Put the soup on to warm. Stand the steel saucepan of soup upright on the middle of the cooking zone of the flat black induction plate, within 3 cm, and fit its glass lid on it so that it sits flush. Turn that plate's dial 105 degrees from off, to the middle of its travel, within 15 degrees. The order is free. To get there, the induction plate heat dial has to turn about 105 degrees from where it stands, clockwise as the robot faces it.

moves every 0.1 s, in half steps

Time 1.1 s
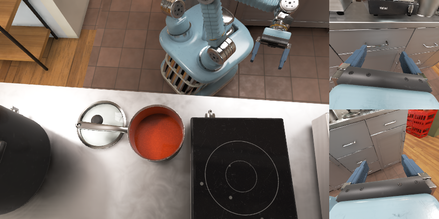C570 R431701472459530414410498543094e523701561 L581694364464528411409509540094e531680451

R500498500 L500498500
R500492500 L500492500
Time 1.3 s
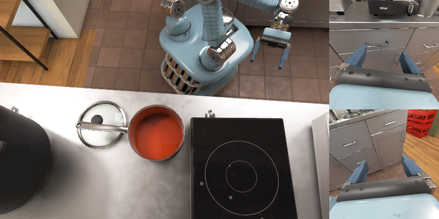C570 R431701472459530414410498543094e523701561 L581694364464528411409509540094e531680451

R500478500e500482500 L500480500e500482500
R502462499e500464500 L502462499e500464500
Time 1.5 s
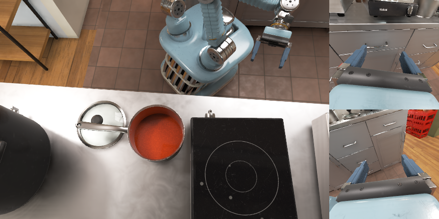C570 R431698472459530414410498543094e523701561 L581691364464528411409509540094e531679451

R502448499e499450498 L502448499e500452500
R502444499e500450497 L502444499e500452500
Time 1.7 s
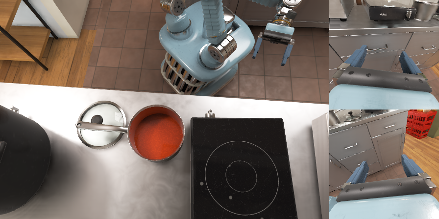C570 R431693472459530414410498543094e523696561 L581686364464528411409509540094e531675451

R499446498e499450498 L500446500e500454500
R499450498e499454498 L500450500e500454500
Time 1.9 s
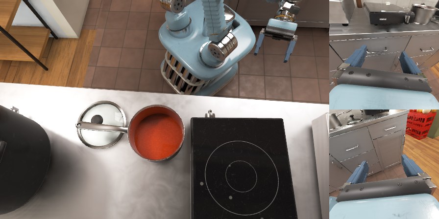C570 R431688472459530414410498543094e523691560 L581681364464528411409509540094e531670451

R500458500e500458503 L500460500e500456500
R502472499e501466504 L500474500e500462500
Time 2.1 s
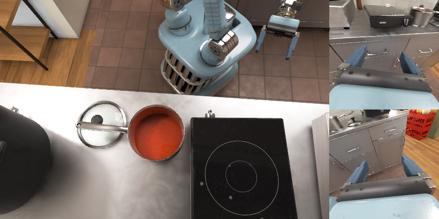C570 R431684472459530414410498543094e522686560 L581677364464528411409509540094e531665451

hold
R500498500
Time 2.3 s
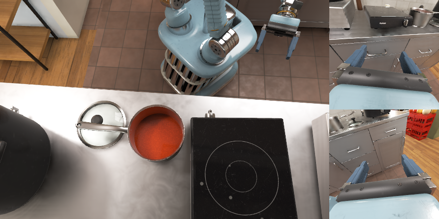C570 R431684472459530414409498543094e523684561 L581677364464528411409509540094e531663451

hold
hold
hold
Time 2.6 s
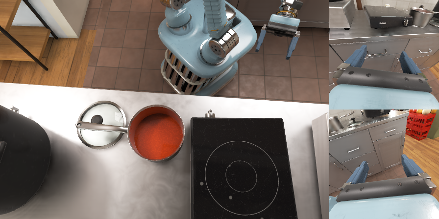C570 R431684472459530414410498543094e523684561 L581677364464528411409509540094e530663451

L500498497
L501498494
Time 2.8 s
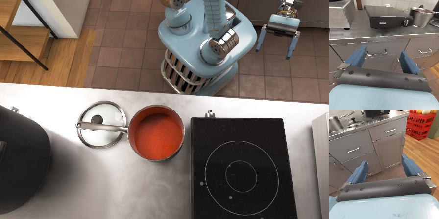C570 R431684472459530414410498543094e523684561 L581677364464528411409509540094e531663451

L502498486497500500500e512498506
L503498473494500499500e525498514
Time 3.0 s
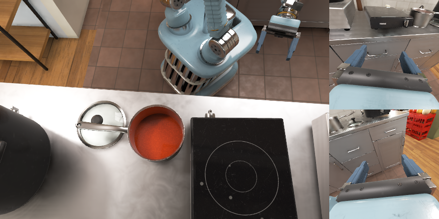C570 R431684472459530414410498543094e523684561 L581677363464527411409510540094e531663451

L504498458493502500500e538498520
L502498444492502499500e552496522
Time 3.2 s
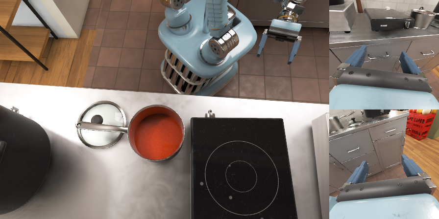C570 R431684472459530414410498543094e523684561 L582677360463525411409511540094e535662453

L497496433490502500500e562496525
L491496425487500499500e571498524
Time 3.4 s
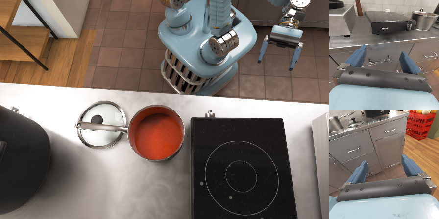C570 R431684472459530414410498543094e523684561 L581677351462522410410513541094e541662455

L481498418488500501500e578500521
L470498413488500501500e588502517
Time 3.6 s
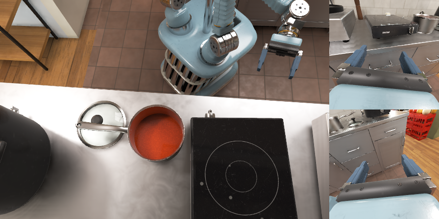C570 R431684472459530414409498543094e522684561 L579677343462518409410514541094e549662457

L457496415490500503500e593504510
L444496417490500503500e596506504
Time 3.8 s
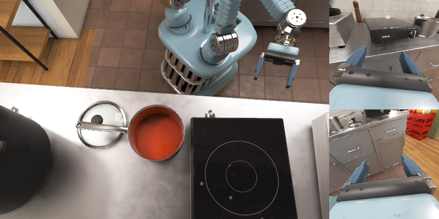C570 R431684472459530414409498542094e522684561 L575676334462515409410515540094e558662458

L431496424492502503500e596508494
L424498434494502502500e593512486
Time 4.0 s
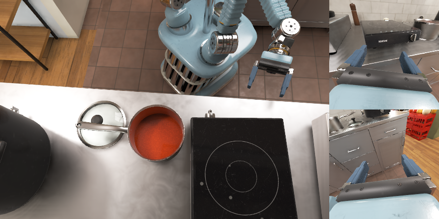C570 R431684472459530414409498542094e522684561 L568676327461512409410515541094e567663458

L418496446e587514480
L412496459e578514475
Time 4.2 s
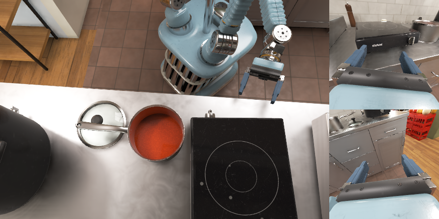C570 R431684472459530414409498542094e522684561 L559676322460511409410515541094e576664455

L414496472e570512470
L420498483500502500500e560512470
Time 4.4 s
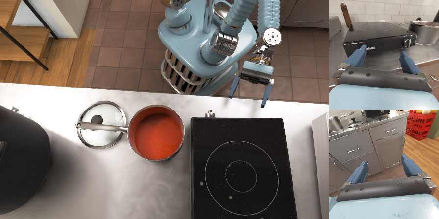C570 R431684472459530414410498543094e523684561 L553676320461511409410515541094e583665453

L428498492e550510470
L440498498500502497500e539510472
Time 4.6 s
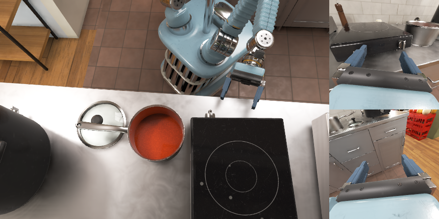C570 R431684472459530414410498543094e523684561 L544676319460511409410515542094e588666449

L452498502500502497500e530508476
L468496503e520506483
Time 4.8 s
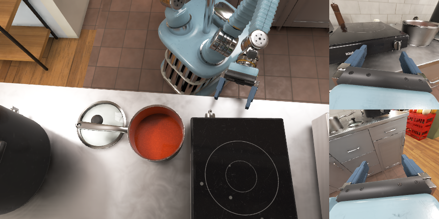C570 R431684472459530414410498543094e523684561 L540676319459512409411516542094e591667447

L480498502e514500488
Le507498495
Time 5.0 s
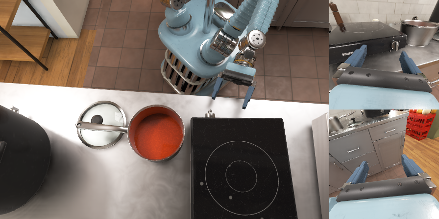C570 R431684472459530414410498543094e523684561 L538676319459512410411516542094e592668446

hold
L502498499500500500500
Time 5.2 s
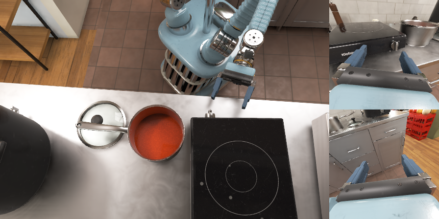C570 R431684472459530414410498543094e523684561 L538676319459512410411516542094e593668446

hold
hold
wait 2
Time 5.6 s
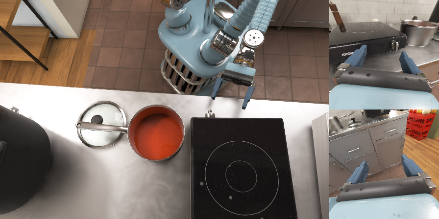C570 R431684472459530414410498543094e523684561 L538676319459512410411516542094e593667446

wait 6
L498496501
Le487496506
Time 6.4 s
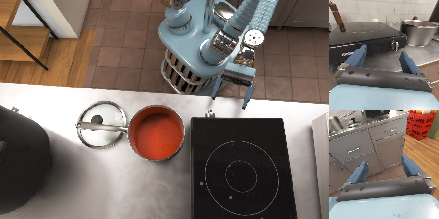C570 R431684472459530414410498543094e523684561 L538676319459512410411516542094e592667446

hold
L500498500
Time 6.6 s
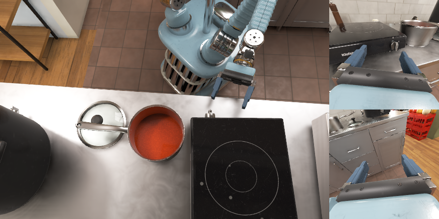C570 R431684472459530414410498543094e523684561 L538676319459512410411516543094e591667446

hold
hold
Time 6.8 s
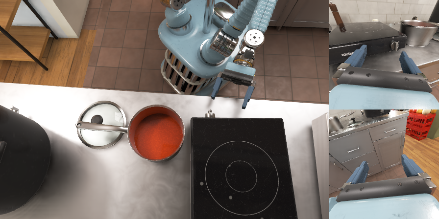C570 R431684472459530414410498543094e523684561 L538676319459512410411516543094e591667446

hold
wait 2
L500500500
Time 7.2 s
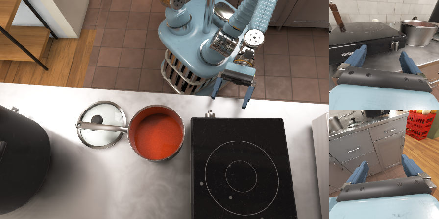C570 R431684472459530414410498543094e523684561 L538676319459512410411516542094e591667446

hold
hold
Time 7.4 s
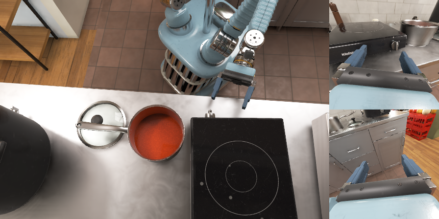C570 R431684472459530414410498543094e523684561 L538676319459512410411516542094e592668446

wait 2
L496494498501498502500
L489490491502492503500
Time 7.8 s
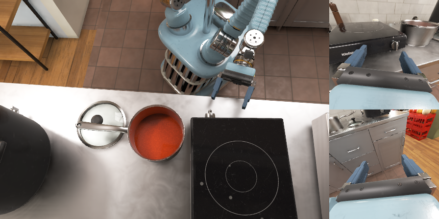C570 R431684472459530414410498543094e523684561 L538676319459512409411516542094e591667446

L480486485503482505500
L470484485506476508500e497492465
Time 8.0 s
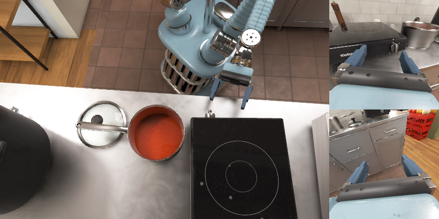C570 R431684472459530414410498543094e523684561 L536675317464513408408514538094e589666445

L463484489507470510500e499490457
L459490497508468511500e490488455
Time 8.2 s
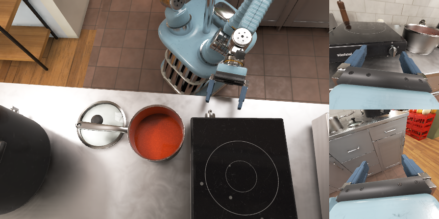C570 R431684472459530414410498543094e523684561 L532673316473514405405510529094e590665440

L460496509510468510500e481486459
L462500519511470512500e482488464
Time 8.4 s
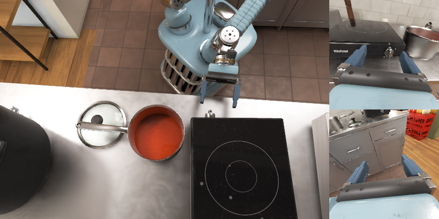C570 R431684472459530414410498543094e523684561 L529673316481516403402507521094e588664436

L470502524511474509500e484490467
L478504521509480506500e487494475
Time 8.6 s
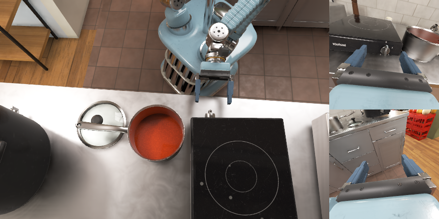C570 R431684472459530414410498543094e523684561 L525674319492520402400501509094e586663433

L488502514
L495500506503496500500
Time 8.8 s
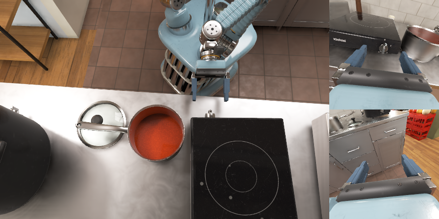C570 R431684472459530414410498543094e523685561 L523674321496522402400500504094e585662431

L500500503500498500500
hold
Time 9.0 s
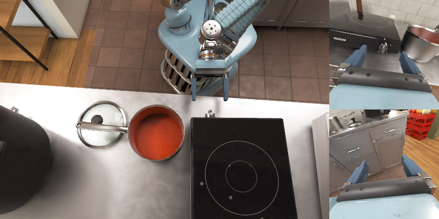C570 R431684472459530414410498543094e523685561 L523674321497522403400500504094e585662431

L502498499500500500500
hold
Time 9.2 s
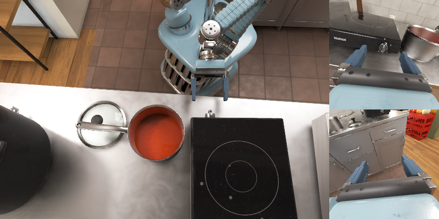C570 R431684472459530414410498543094e523685561 L523674321497522402400500503094e585662431

L501500494500500500460
L501508487500500500460
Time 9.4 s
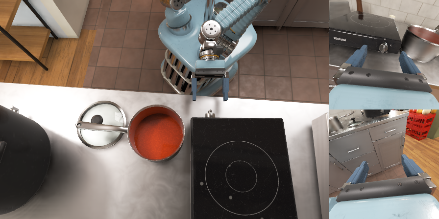C570 R431684472459530414410498543094e523685561 L523674321497522403400500503084e585662431

L502512474500500500460
L502514464500500500460
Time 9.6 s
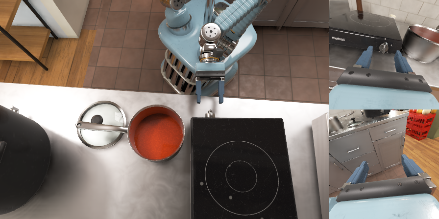C570 R431684472459530414410498543094e523685561 L523676318497522403400500503056e584662429

L501512463500500500465
L500510466
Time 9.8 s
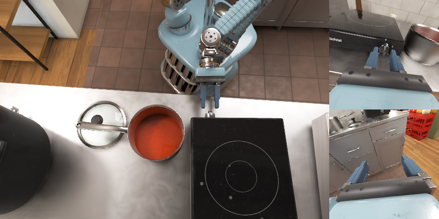C570 R431684472459530414410498543094e523685561 L523677315497522403400500503034e583661427

L499504478
L500500490
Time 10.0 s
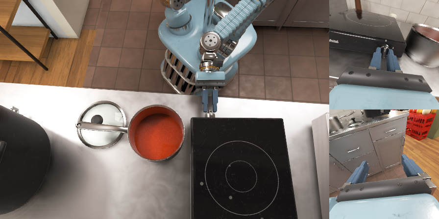C570 R431684472459530414410498543094e523685561 L523678312497522403400500503021e582661425

hold
hold
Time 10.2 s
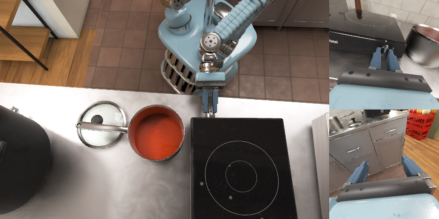C570 R431684472459530414410498543094e523685561 L523678311497522403400500503021e582661425

L500498500500500500480
hold
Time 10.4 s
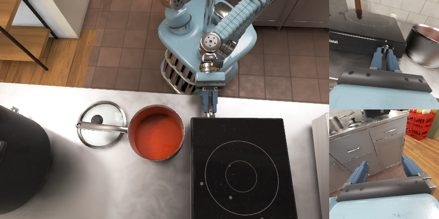C570 R431684472459530414410498543094e523685561 L523678311497522403400500503011e582661425

hold
hold
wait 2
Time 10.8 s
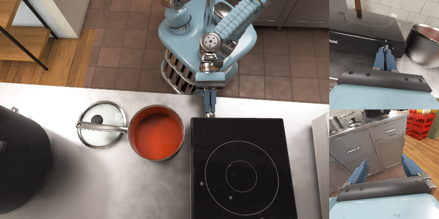C570 R431684472459530414410498543094e523685561 L523678311497522403400500503009e582661425

L501496502500504486500
L501496502499508467500
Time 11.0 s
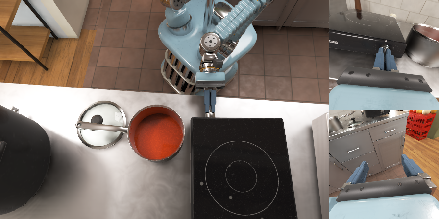C570 R431684472459530414410498543094e523685561 L523678311497522403400501504009e582661425

L501496502497512441500
L500496500497518423500
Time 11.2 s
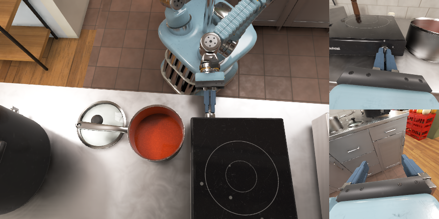C570 R431684472459530414410498543094e523685561 L523678311497522403401515507009e581661425

L500496500497520409500
L500496500496522400500
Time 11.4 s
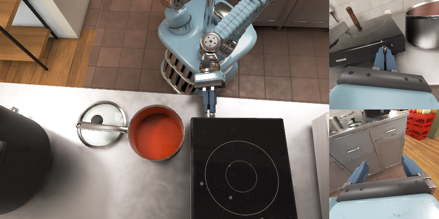C570 R431684472459530414410498543094e523685561 L523678311497522403410542513009e581661425

L500496500496524397500
L500498500496524397500
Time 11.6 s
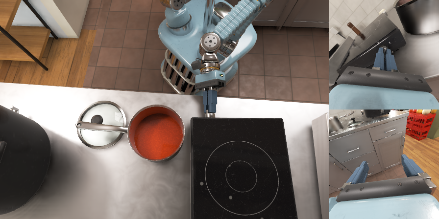C570 R431684472459530414410498543094e523685561 L523678311497522403438576519009e581661425

L500498500496524400500
L500498500497522406500
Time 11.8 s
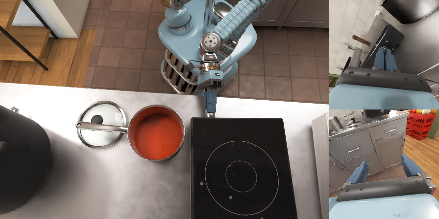C570 R431684472459530414410498543094e523685561 L523678311497522403469593522009e581661426

L500498500497520416500
L500498500498516431500
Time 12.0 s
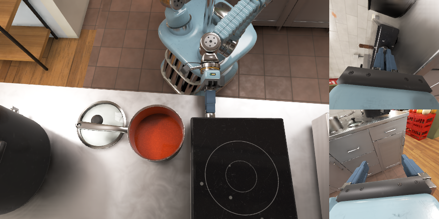C570 R431684472459530414410498543094e523685561 L523678311497522403499598522009e581661426

L500498500499512450500
L500498500499508467500
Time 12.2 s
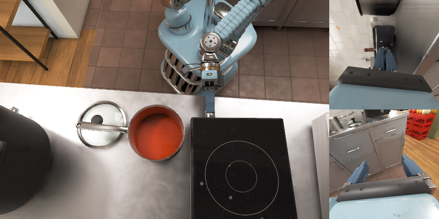C570 R431684472459530414410498543094e523685561 L523678311497522403519596521009e581661426

L500498500498504484500
hold
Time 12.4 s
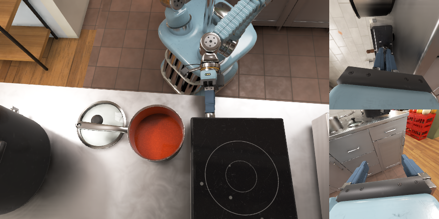C570 R431684472459530414410498543094e523685561 L523678311497522402526594520009e581661426

hold
L500498500500500500511
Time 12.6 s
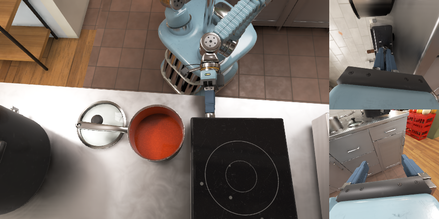C570 R431684472459530414410498543094e523685561 L523678311497522402526594520009e581661426

hold
hold
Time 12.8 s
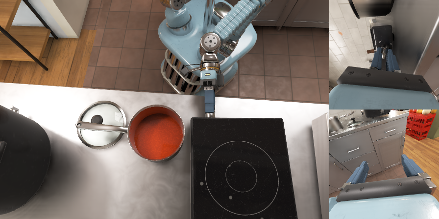C570 R431684472459530414410498543094e523685561 L523678311497522403526594520020e581661426

hold
L501498504
L500494514
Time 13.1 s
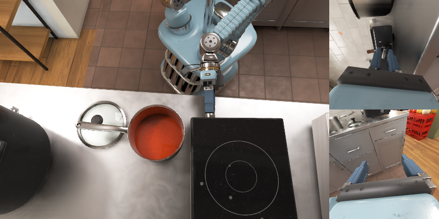C570 R431684472459530414410498543094e523685561 L523678312497522402526594520020e581661426

L500490527
L492484547498500501503
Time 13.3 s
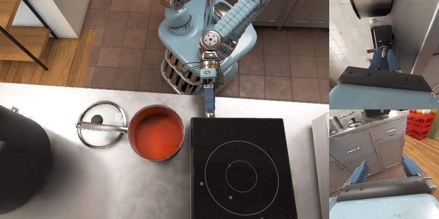C570 R431684472459530414410498543094e523685561 L523677314497522402526594520020e582661428

L477480561498500504500
L443476550495500511500
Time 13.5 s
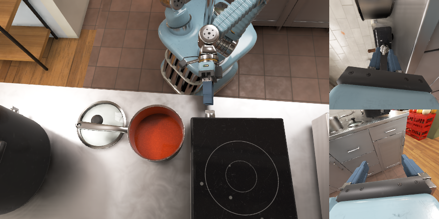C570 R431684472459530414410498543094e523685561 L521676320496521402525595519023e583661430

L410476529493498515500
L386478512491498519500
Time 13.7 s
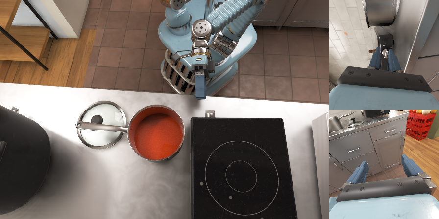C570 R431684472459530414410498543094e523685561 L513673323496519402520596517023e581661427

L383478507491498519500
L385478503491498519500
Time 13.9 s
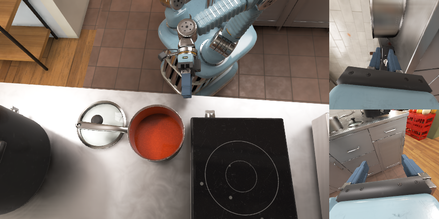C570 R431684472459530414410498543094e523685561 L501672324496516401514598515023e575659418

L382476500489498520500
L382480493488498518500
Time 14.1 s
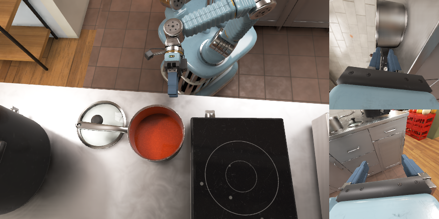C570 R431684472459530414410498543094e523685561 L490669324496512401508599512023e568660407

L385482483488498518509
L386486470490498517500
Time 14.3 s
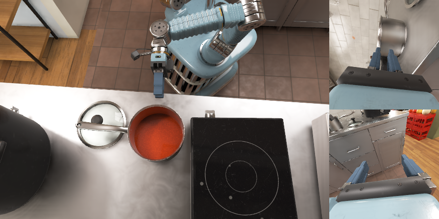C570 R431684472459530414410498543094e523685561 L478668323496509400501600509024e559663395

L391488460490498517517
L399490451490498514500
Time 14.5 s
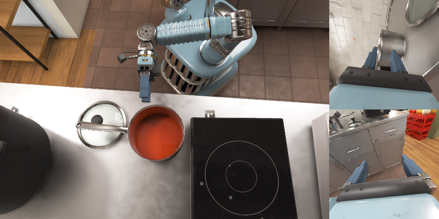C570 R431684472459530414410498543094e523685561 L470667320497507400497600507039e548667386

L415492452489498512503
L439494462491500509500e435538463
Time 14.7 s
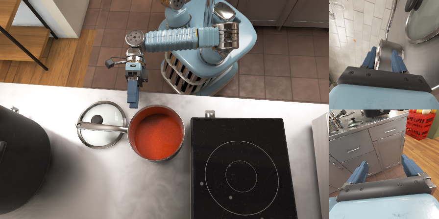C570 R431684472459530414410498543094e523685561 L458667314498503400491599504044e538672380

L462496473495500506500
L484496484
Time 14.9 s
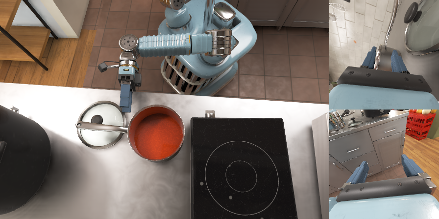C570 R431684472459530414410498543094e523685561 L454667312498502400489599502044e534675378

hold
hold
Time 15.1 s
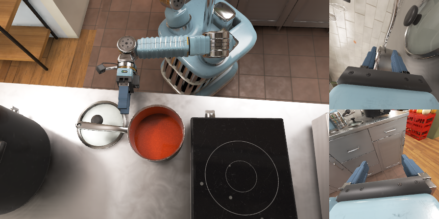C570 R431684472459530414410498543094e523685561 L452667311498501400488599501044e533675377

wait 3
L503496500
hold
L506496501
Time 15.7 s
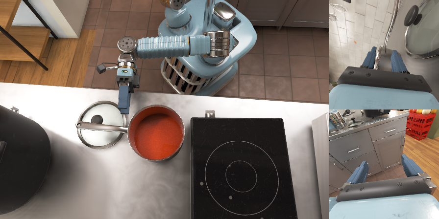C570 R431684472459530414410498543094e523685561 L453666311498501400488599501044e533675377

hold
L503496500
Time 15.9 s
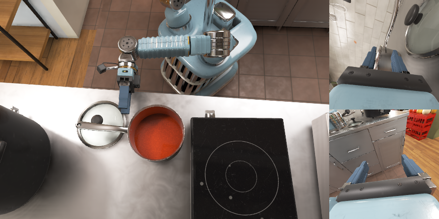C570 R431684472459530414410498543094e523685561 L453666311498501400488599501044e533675377

hold
hold
L500498490
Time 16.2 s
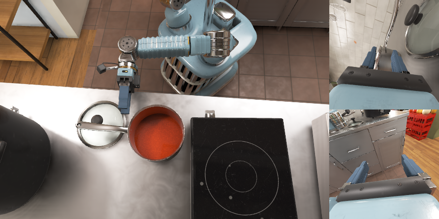C570 R431684472459530414410498543094e523685561 L453666311498501400488599501044e533675377

L502498474
L501500453
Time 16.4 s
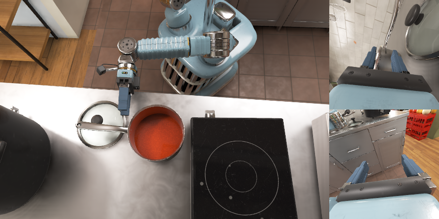C570 R431684472459530414410498543094e523685561 L453666309498501400488599501044e533676377

L501502438500500500493
L500502434
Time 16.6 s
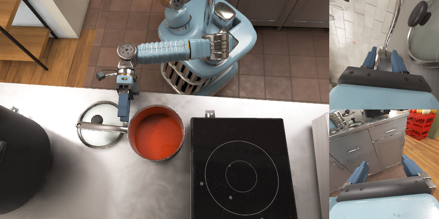C570 R431684472459530414410498543094e523685561 L453667302498501400488599501037e532677375

L499500440
L501496453
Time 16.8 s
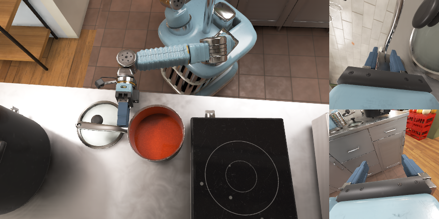C570 R431684472459530414410498543094e523685561 L452667297498501400488599502037e530679373

L500496466
L502496482
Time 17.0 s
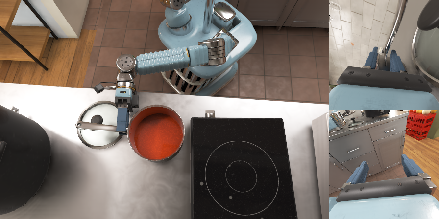C570 R431684472459530414410498543094e523685561 L452667292498501400488599501037e529680372

L501498492500500500497
hold
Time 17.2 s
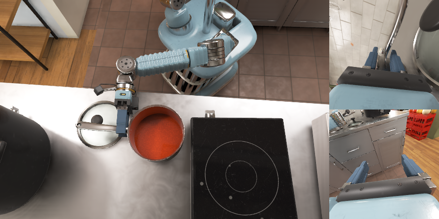C570 R431684472459530414410498543094e523685561 L452667291498501400488599501034e529681372

L501496502500500500466
hold
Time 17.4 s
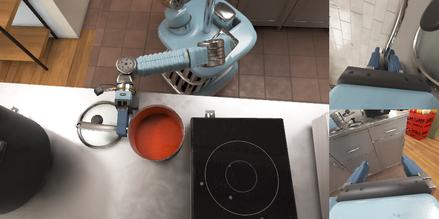C570 R431684472459530414410498543094e523685561 L452667291498501400488599501027e529681372

hold
L504492502
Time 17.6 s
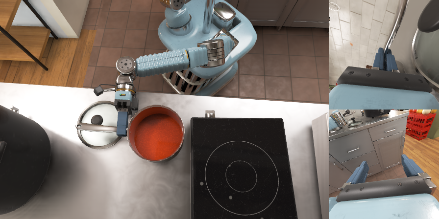C570 R431684472459530414410498543094e523685561 L452668291498502400487599502010e529681372

hold
hold
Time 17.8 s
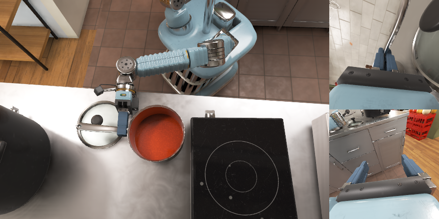C570 R431684472459530414410498543094e523685561 L452668291498502400486599502010e529681372

hold
L502484503497500492500
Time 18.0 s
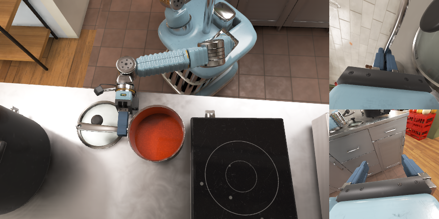C570 R431684472459530414410498543094e523685561 L452668291498502400486599502010e529681372

L502476503496498491500
L502460503
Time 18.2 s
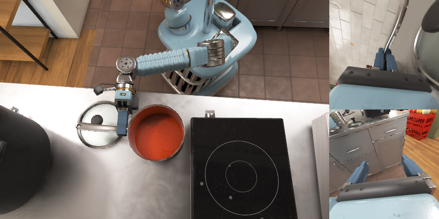C570 R431684472459530414410498543094e523685561 L452667291498501400487599502010e529681372

L503446500497500492500
L506430501497502492500
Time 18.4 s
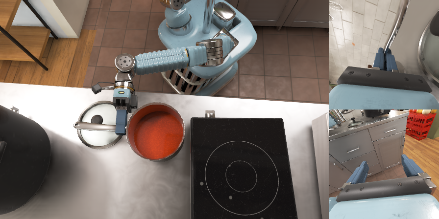C570 R431684472459530414410498543094e523685561 L452662291498501400488599501010e527681373

L507422500
L507426500
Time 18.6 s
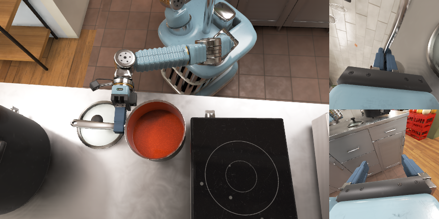C570 R431684472459530414410498543094e523685561 L453655290498501400489599501010e525680374

R501498502 L507438500
L507454500
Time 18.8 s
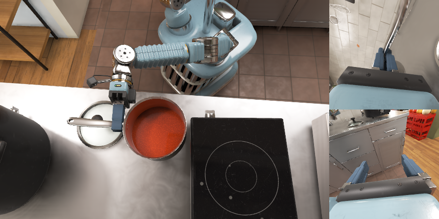C570 R431684472459530414410498543094e523685561 L453649290498501400489599501010e523681376

L504466502
L504480502
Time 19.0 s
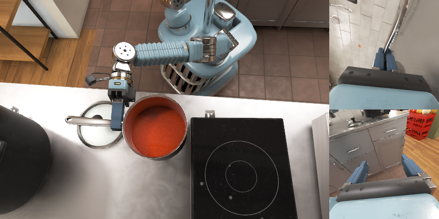C570 R431684472459530414410498543094e523685561 L454646290498501400489599501010e521681377

hold
hold
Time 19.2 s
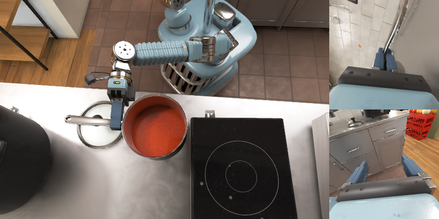C570 R431684472459530414410498543094e523685561 L454645290498501400489599501010e521681377

L509494499
L520494493
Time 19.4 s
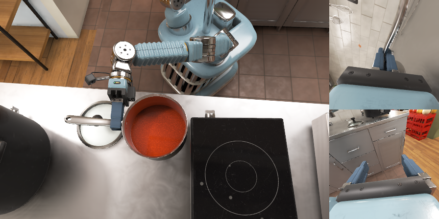C570 R431684472459530414410498543094e523685561 L454645290498500400489599501010e521681377

L537494483498500494500
L554494476
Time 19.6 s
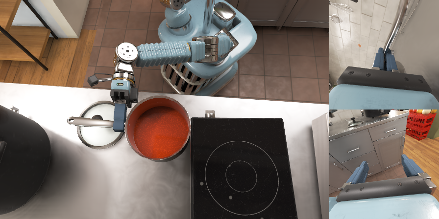C570 R431684472459530414410498543094e523685561 L457645288498500400489599500010e525680376

L572494466
L583494461499498496500
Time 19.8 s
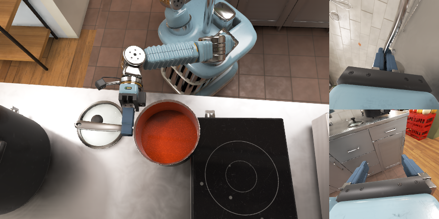C570 R431684472459530414409498543094e523685561 L464645285497500400489599500010e531678375

L590494458
L592496457498498497500
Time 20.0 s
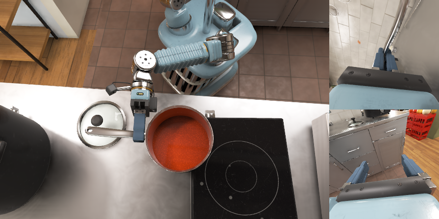C570 R431684472459530414409498542094e523685561 L472646280498500400488599500010e539676374

L596494456
L595494455499498496500
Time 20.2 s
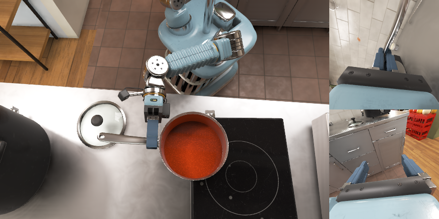C570 R431684472459530414409498542094e523685561 L481646275497499400487599500010e546674375

L595494457499498496500e554492504
L592494457
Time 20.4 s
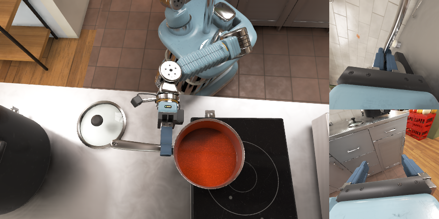C570 R431684472459530414409498542094e523685561 L491646270497500400487599500010e551673376

L594494456498498497500
L590494458498498497500
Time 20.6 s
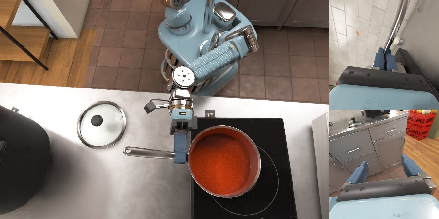C570 R431684472459530414409498542094e523685561 L500646266497499400486599500010e556673376

L581498465
L566502473499496496500
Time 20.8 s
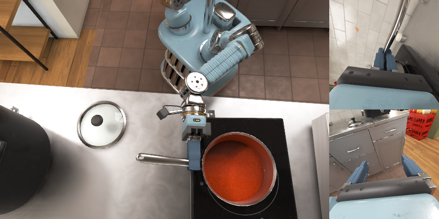C570 R431684472459530414409498542094e523685561 L508647261497499400485599500010e560672377

L543510484
L524516493499498496500
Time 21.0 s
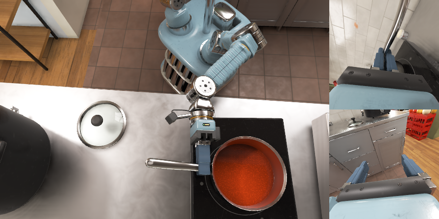C570 R431684472459530414410498543094e523685561 L513648259498499400484599500010e561672378

L510518497
L504512502
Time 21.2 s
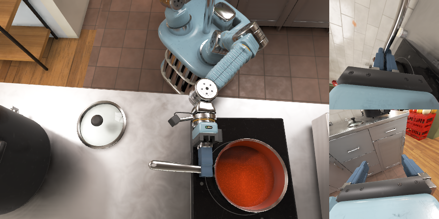C570 R431684472459530414410498543094e523685561 L514651258498500400484599500010e562672379

L501504504
hold
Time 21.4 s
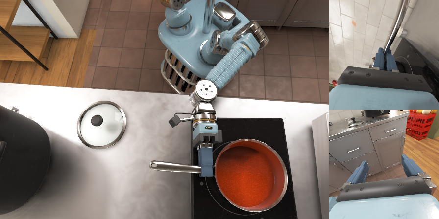C570 R431684472459530414410498543094e523685561 L514652258498499400485599499010e563671379

hold
L501494502498500494500
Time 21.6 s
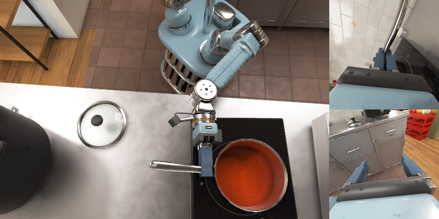C570 R431684472459530414410498543094e523685561 L514652259498499400485599499010e563671379

hold
L501492502499500496500
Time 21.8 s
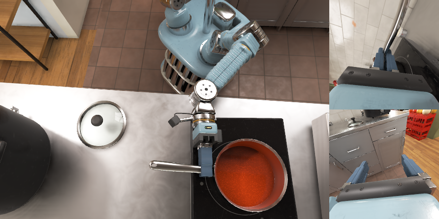C570 R431684472459530414410498543094e523685561 L514652258498499400485599499010e563671379

hold
hold
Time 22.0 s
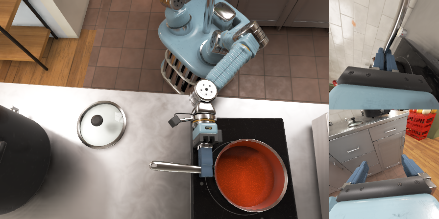C570 R431684472459530414410498543094e523685561 L514652258498499400485599500010e562672379

L501492504498500494500
hold
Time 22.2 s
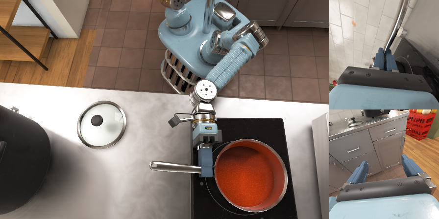C570 R431684472459530414410498543094e523685561 L514652258498499400485599500010e562671379

hold
hold
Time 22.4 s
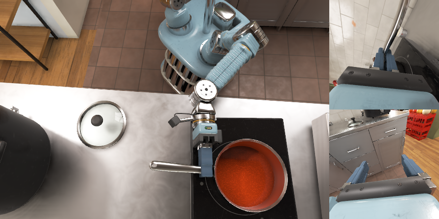C570 R431684472459530414410498543094e523685561 L514652258498499400485599500010e562671379

hold
L500492503
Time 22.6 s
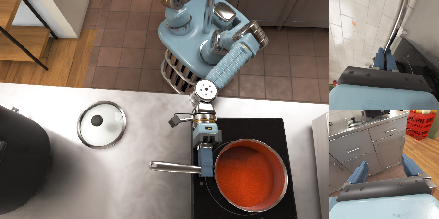C570 R431684472459530414410498543094e523685561 L514652258498499400485599500010e562671379

hold
hold
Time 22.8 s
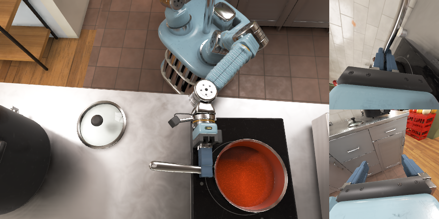C570 R431684472459530414410498543094e523685561 L514652258498499400485599500010e562672379

L501496504500500500524
hold
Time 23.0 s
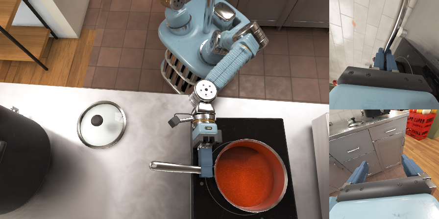C570 R431684472459530414410498543094e523685561 L514652258498499400485599500010e562671379

hold
L500500500
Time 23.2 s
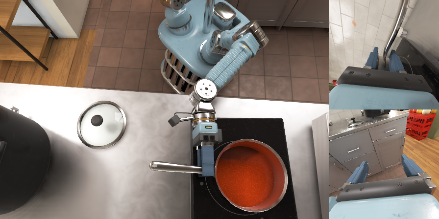C570 R431684472459530414410498543094e523685561 L514651259499499400484599500034e562671379

L500498507500500500503
L502500520
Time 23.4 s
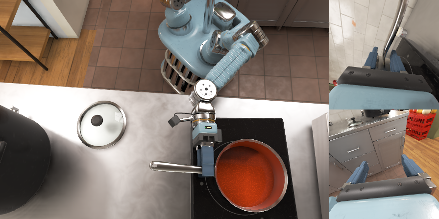C570 R431684472459530414410498543094e523685561 L514652259498499400485599500037e562671379

L503498542500500500508
L501496568501502502500
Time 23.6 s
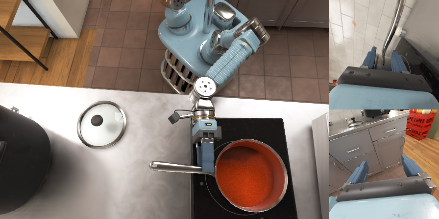C570 R431684472459530414410498543094e523685561 L514652262498499400485599500045e564669382

L491494587505502507506
L473498593508506514500
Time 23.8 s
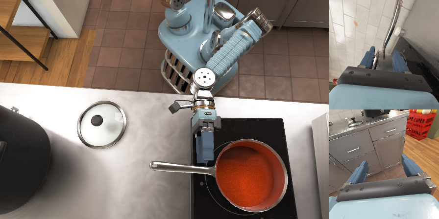C570 R431684472459530414410498543094e523684561 L514652271497500400483599500051e565665390

L454504581513510522500
L441508562516514530500
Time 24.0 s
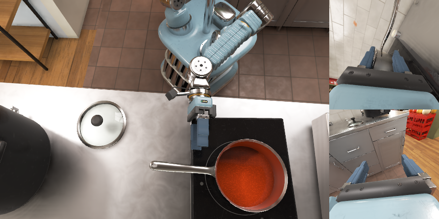C570 R431684472459530414410498543094e523684561 L511652277495502400478598503051e566663396

L435510546519514533504
L433512537519514533500
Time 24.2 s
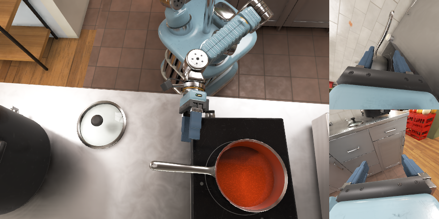C570 R431684472459530414410498543094e523685561 L505653283490507401468594510055e566662397

L435512536519516533500
L432512536519516533500
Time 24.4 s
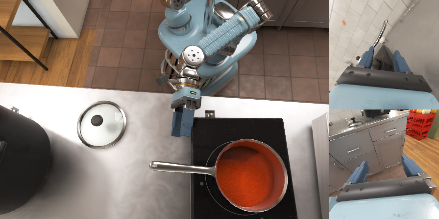C570 R431684472459530414410498543094e523685561 L496655287482513402456587520055e565662397

L433510537519516533504
L433510537519516533500
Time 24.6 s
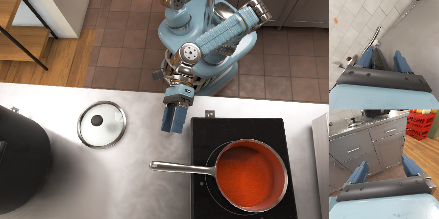C570 R431684472459530414410498543094e523685561 L491656290477516404449582526059e565663396

L434508539516516533500
L432508538516514533500
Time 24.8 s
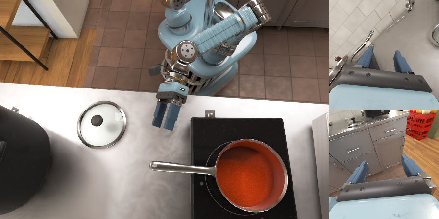C570 R431684472459530414410498543094e523685561 L484657294470519407442574534059e564663396

L433510537518514532503
L433510537519516533500
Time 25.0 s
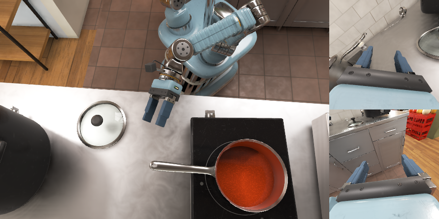C570 R431684472459530414410498543094e523685561 L476659298462521410434563542062e563663394

L434508539519516533500
L433508540517516535500
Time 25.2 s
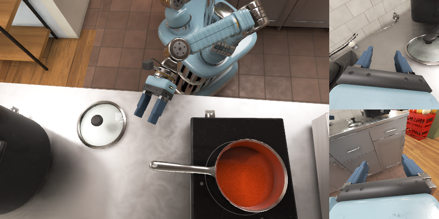C570 R431684472459530414410498543094e523685561 L471660301456521413431554548062e563663394

L433508540517516535504
L434508539518516532500
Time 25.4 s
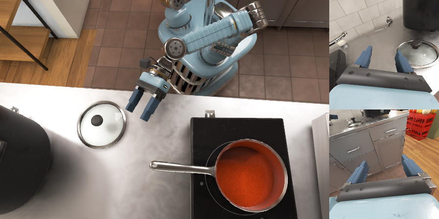C570 R431684472459530414410498543094e523685561 L462661306447521418428540556066e562664392

L434506539518516532500
L433506540517516535500e490510475
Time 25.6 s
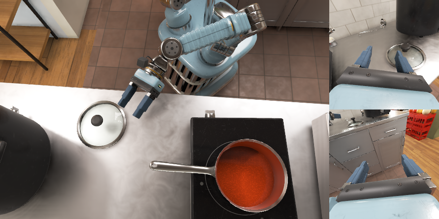C570 R431684472459530414410498543094e523685561 L456662310441520422427528562066e561664391

L436506538517514535503
L441506534516514530500
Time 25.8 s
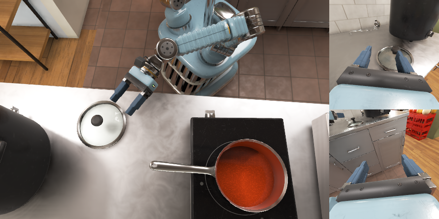C570 R431684472459530414410498543094e523684561 L449663313435517426427515567069e560666388

L449502531513512525500
L465500523510508517500
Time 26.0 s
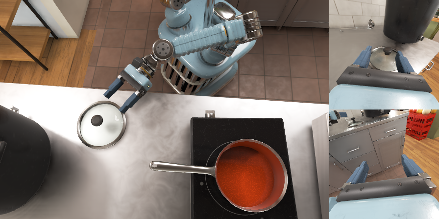C570 R431684472459530414410498543094e523684561 L444664316431515429429507570069e558667386

L480498514505506511500
L493498507
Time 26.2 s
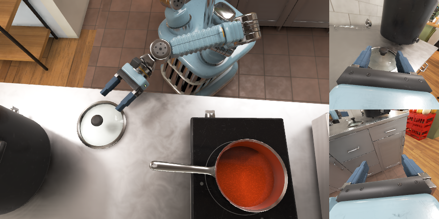C570 R431684472459530414410498543094e523684561 L441664318428513431431501572069e557667385

hold
hold
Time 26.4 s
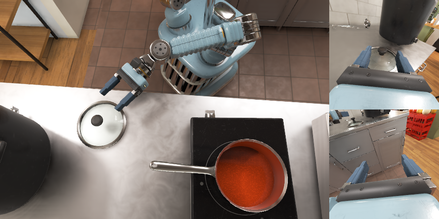C570 R431684472459530414410498543094e523684561 L441664318428512432431500573069e558667385

hold
L497502495
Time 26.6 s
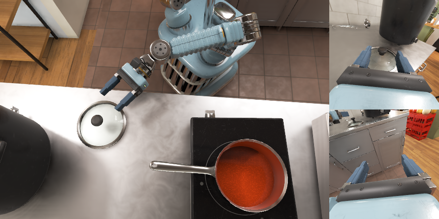C570 R431684472459530414410498543094e523684561 L441664318428512432431500573069e558667385

L486508488
L473520475501498502500
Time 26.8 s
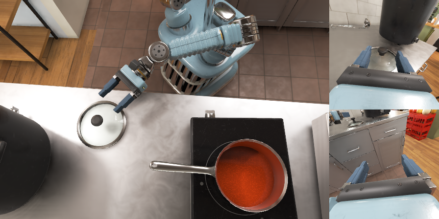C570 R431684472459530414410498543094e523684561 L439666317428513432431500573069e556668383

L464526467
L458528461
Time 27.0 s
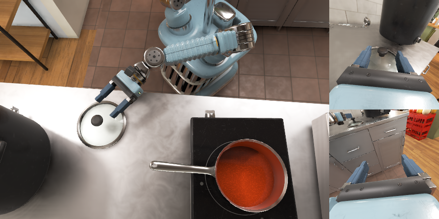C570 R431684472459530414410498543094e523684561 L435669313428513431431499572069e553671379

L459524463498500501491
L461518466
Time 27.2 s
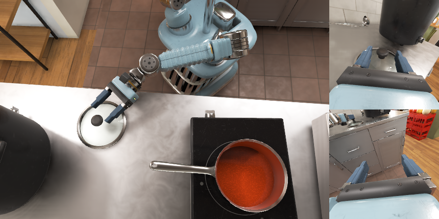C570 R431684472459530414410498543094e523684561 L430672309428512431431500572060e549674375

L467514467498500501491
L474506474
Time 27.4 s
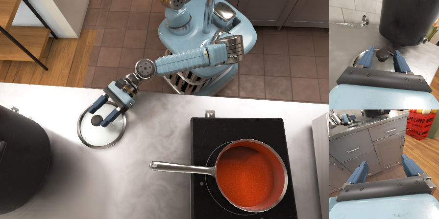C570 R431684472459530414410498543094e523685561 L427673306428512431431500572056e545677372

L480502482
L491498491
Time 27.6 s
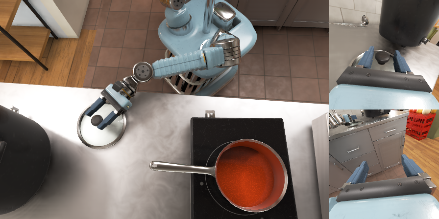C570 R431684472459530414410498543094e523685561 L425674304428512431431500572056e542679370

hold
hold
L501496502500500500460
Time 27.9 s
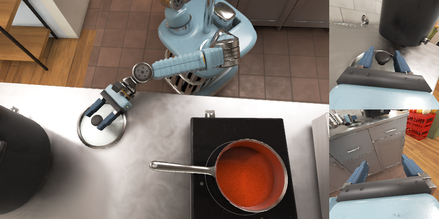C570 R431684472459530414410498543094e523685561 L425674304428512431431500572056e542679370

L500496500500500500460
L501496502500500500460
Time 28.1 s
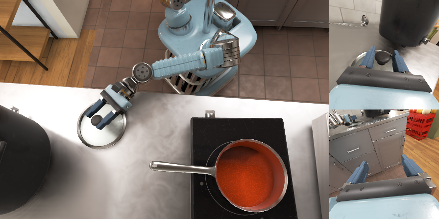C570 R431684472459530414410498543094e523685561 L425674304428512431431500572049e542679370

L501496502500500500460
L501496502500500500490
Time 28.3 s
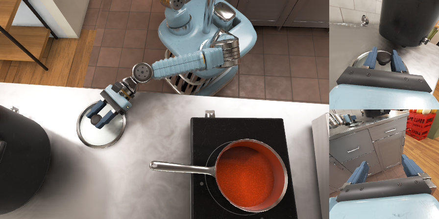C570 R431684472459530414410498543094e523685561 L425674304428512431431500572040e542679370

L501496502500500500490
L501496502500500500490
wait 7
L500496503
hold
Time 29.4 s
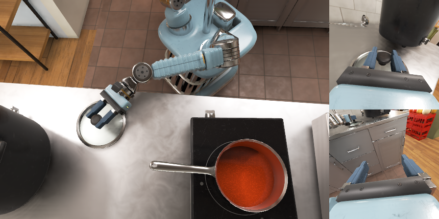C570 R431684472459530414410498543094e523685561 L425674304428512431431500572040e542679370

hold
hold
L503482500
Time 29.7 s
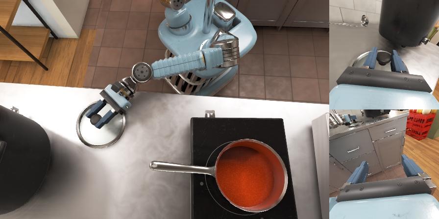C570 R431684472459530414410498543094e523685561 L425674304428512431431500572040e541679370

L506466501
L514438500500498500500
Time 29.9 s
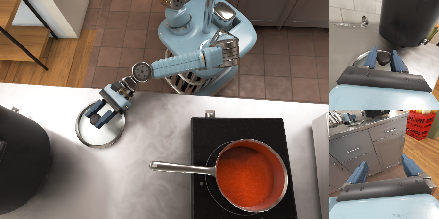C570 R431684472459530414410498543094e523685561 L425671304428512431431500572040e541679370

L529418496498494501500
L551404493498492501500
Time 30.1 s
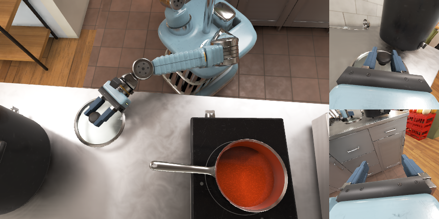C570 R431684472459530414410498543094e523685561 L427664303430512430430500571040e541678371

L569404490498488501500
L581406487500486500500
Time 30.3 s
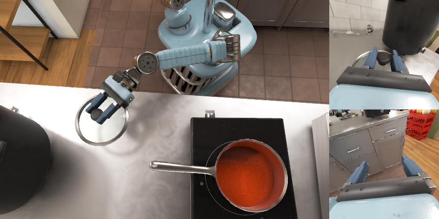C570 R431684472459530414410498543094e523685561 L434655302432512428427500568040e543676374

L583408486500486500500
L586412483498486501500
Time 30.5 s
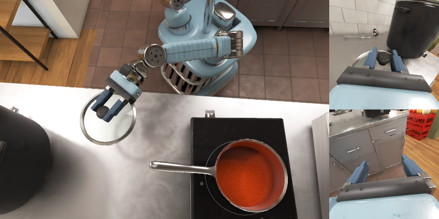C570 R431684472459530414410498543094e523685561 L442646301436513424424500565040e545674376

L591420480498484501500
L599430474498482501500
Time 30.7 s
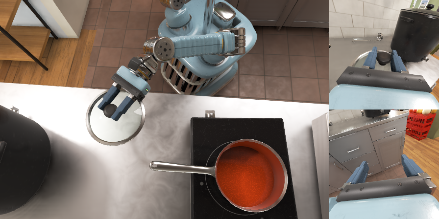C570 R431684472459530414410498543094e523685561 L451638299440512421421500561040e547672377

L604444471500482500500
L611456463498480501500
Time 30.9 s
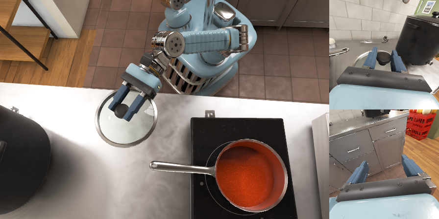C570 R431684472459530414410498543094e523685561 L461633296445512418417500556040e549671379

L613468462498478501500
L615480458500478500500
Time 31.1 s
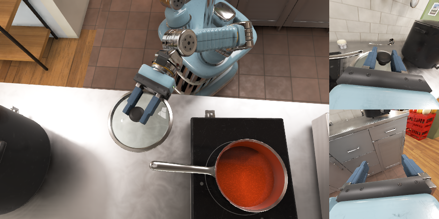C570 R431684472459530414409498543094e523685561 L472630292451512414413500549040e553669381

L614490456500478500500
L615494455500476500500
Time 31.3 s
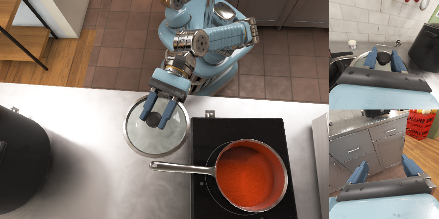C570 R431684472459530414409498543094e523684561 L483629287457512410410500543040e557668383

L616494457500476500500
L616494457500476500500
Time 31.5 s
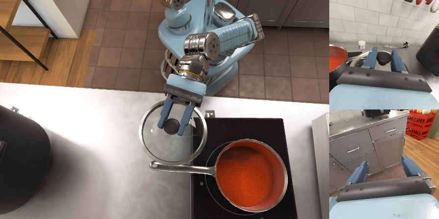C570 R431684472459530414409498542094e523684561 L495629282465512407406500535040e560667385

L614496454498478501500
L613500449498478501500
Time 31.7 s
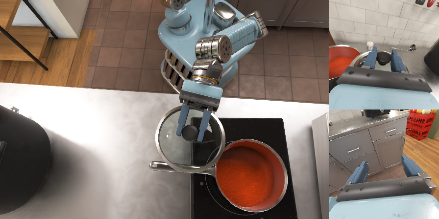C570 R431684472459530414409498543094e523684561 L506629278472512405404500528040e563667386

L610502447500480500500e517510486
L607504444500480500500
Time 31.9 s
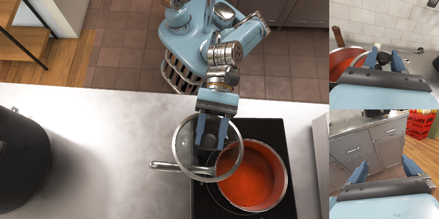C570 R431684472459530414409498543094e523684561 L517630272479512403402500522040e564668385

L607506439500482500500
L595508440498484501500
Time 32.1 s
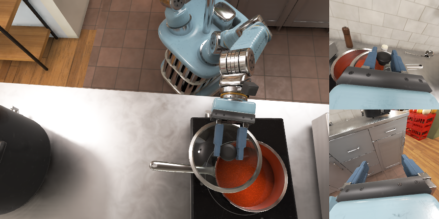C570 R431684472459530414410498543094e523684561 L525630268483512402401500517040e565670382

L585508447500486500500
L563504461500490500500
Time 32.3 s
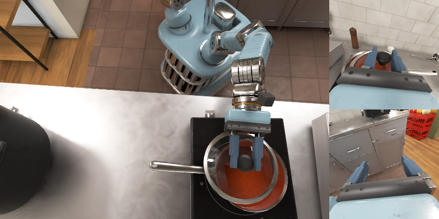C570 R431684472459530414410498543094e523685561 L535632261488512401401500512040e565672378

L540500477500494500500
L517496490498496501500
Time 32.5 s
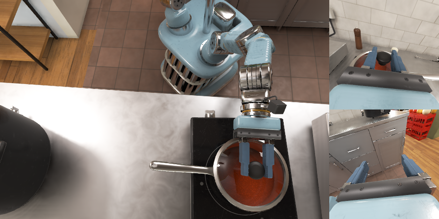C570 R431684472459530414410498543094e523684561 L540633257491513401400500509040e565674375

hold
hold
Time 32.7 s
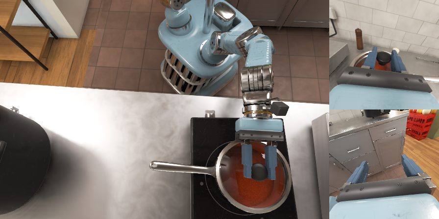C570 R431684472459530414410498543094e523684561 L542633256493512401400499507040e565674375

hold
L501496504
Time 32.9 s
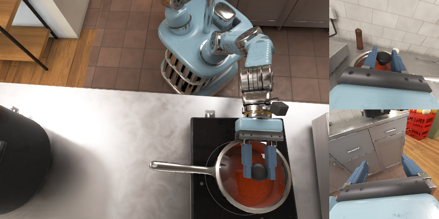C570 R431684472459530414410498543094e523684561 L542633256493512401400499507040e565674375

hold
L501498504
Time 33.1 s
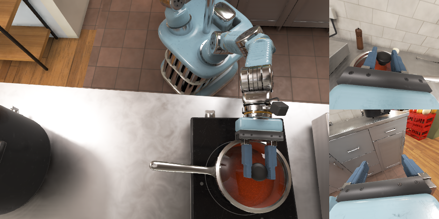C570 R431684472459530414410498543094e523684561 L542633256493512401400499507040e565674375

L500502503
L500506503
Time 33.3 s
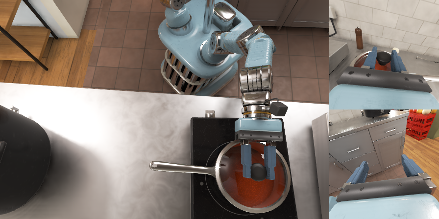C570 R431684472459530414410498543094e523684561 L542634256493512401400499507040e566674376

L500506503
L501506504
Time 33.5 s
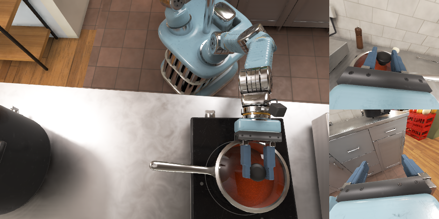C570 R431684472459530414410498543094e523684561 L542635256493512401400499507040e567673377

L501504504
L501502504
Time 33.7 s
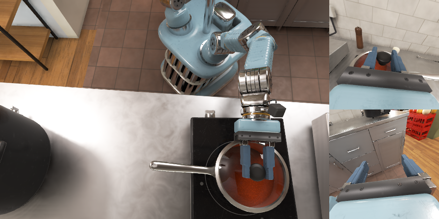C570 R431684472459530414410498543094e523684561 L542636257493512401400500507040e567673378

L500498503500500500500
hold
hold
L501496502500500500500
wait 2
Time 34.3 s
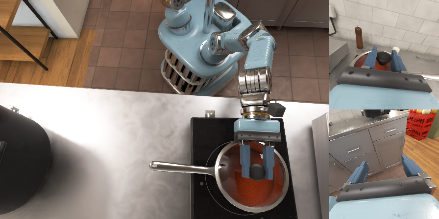C570 R431684472459530414410498543094e523684561 L542636257492512401400500508040e568673378

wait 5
L501496502500500500516
hold
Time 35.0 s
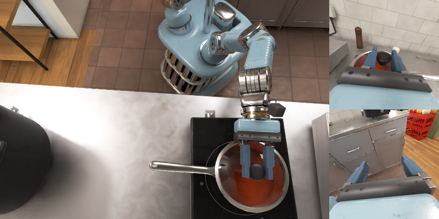C570 R431684472459530414410498543094e523684561 L542636257492512401400500508040e567673378

hold
hold
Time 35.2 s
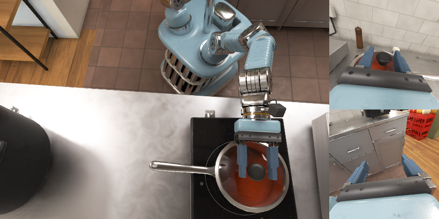C570 R431684472459530414410498543094e523684561 L542636257492512401400500508056e567673378

L500496503500500500505
L500496510
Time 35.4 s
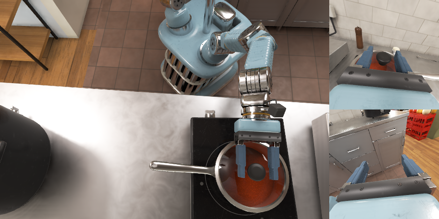C570 R431684472459530414410498543094e523684561 L542636257492512401400500508061e567673378

L501494522500500500514
L505486548
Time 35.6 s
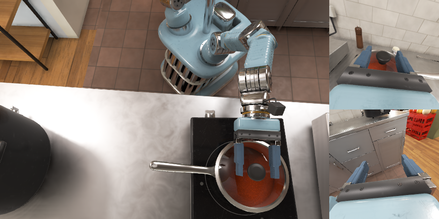C570 R431684472459530414410498543094e523684561 L542636258492512401400500508075e568671380

L507480576500500500509
L506476601
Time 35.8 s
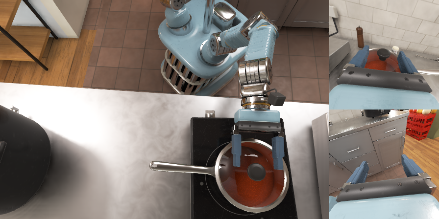C570 R431684472459530414410498543094e523684561 L543634265492512401400500508084e569667389

L504478613502500499508
L505480611e472460627
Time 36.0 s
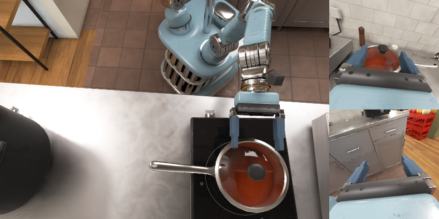C570 R431684472459530414410498543094e523684561 L543632276493512401400500507092e566660403

L509482604e497478607
L510488584501500502500e517492579
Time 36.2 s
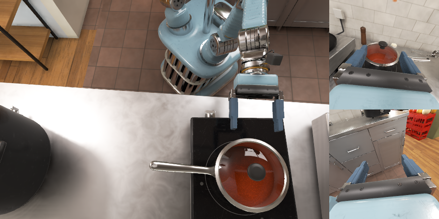C570 R431684472459530414410498543094e523684561 L544631286493511401400500507092e565658415

L507492559e519498551
L504494529e515500524
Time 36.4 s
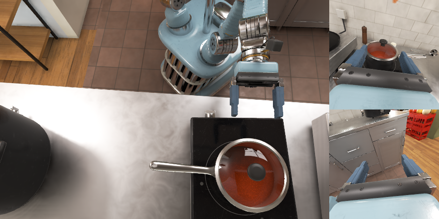C570 R431684472459530414410498543094e523685561 L544630292493511401400500507092e567658421

L501496512e507500507
hold
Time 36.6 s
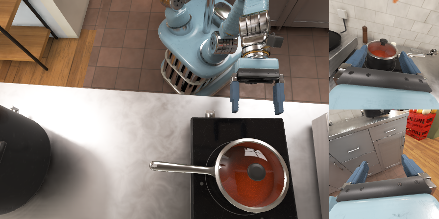C570 R431684472459530414410498543094e523684561 L545630294493512401400500507092e567657422

hold
hold
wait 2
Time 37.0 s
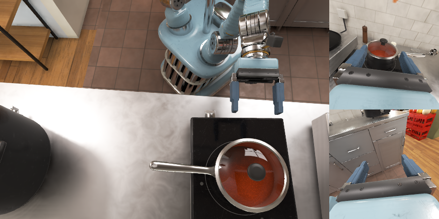C570 R431684472459530414410498543094e523685561 L545630294493512401400500507092e568658422

L497498500
hold
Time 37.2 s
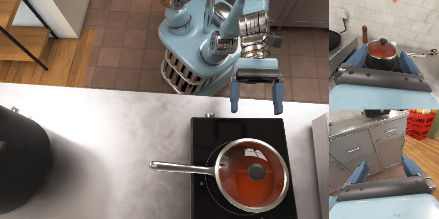C570 R431684472459530414410498543094e523685561 L544630294493512401400500507092e567658422

hold
L500498500
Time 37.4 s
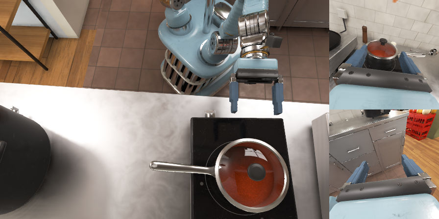C570 R431684472459530414410498543094e523685561 L544630294493512401400500507092e567658422

hold
hold
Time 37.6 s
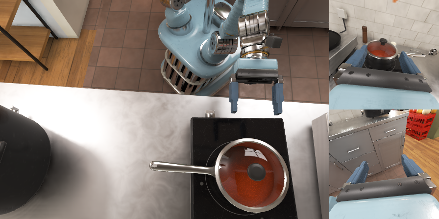C570 R431684472459530414410498543094e523685561 L544630294493512401400500507092e567658421

hold
hold
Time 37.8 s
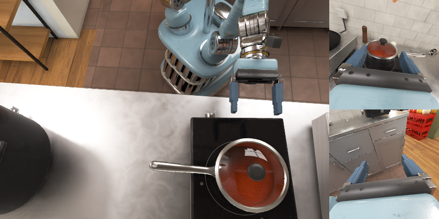C570 R431684472459530414410498543094e523685561 L544630294493512401400500507092e567658421

hold
hold
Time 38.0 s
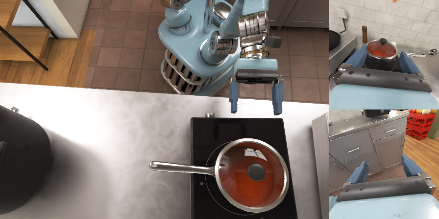C570 R431684472459530414410498543094e523685561 L544630294493512401400500507092e567658421

done
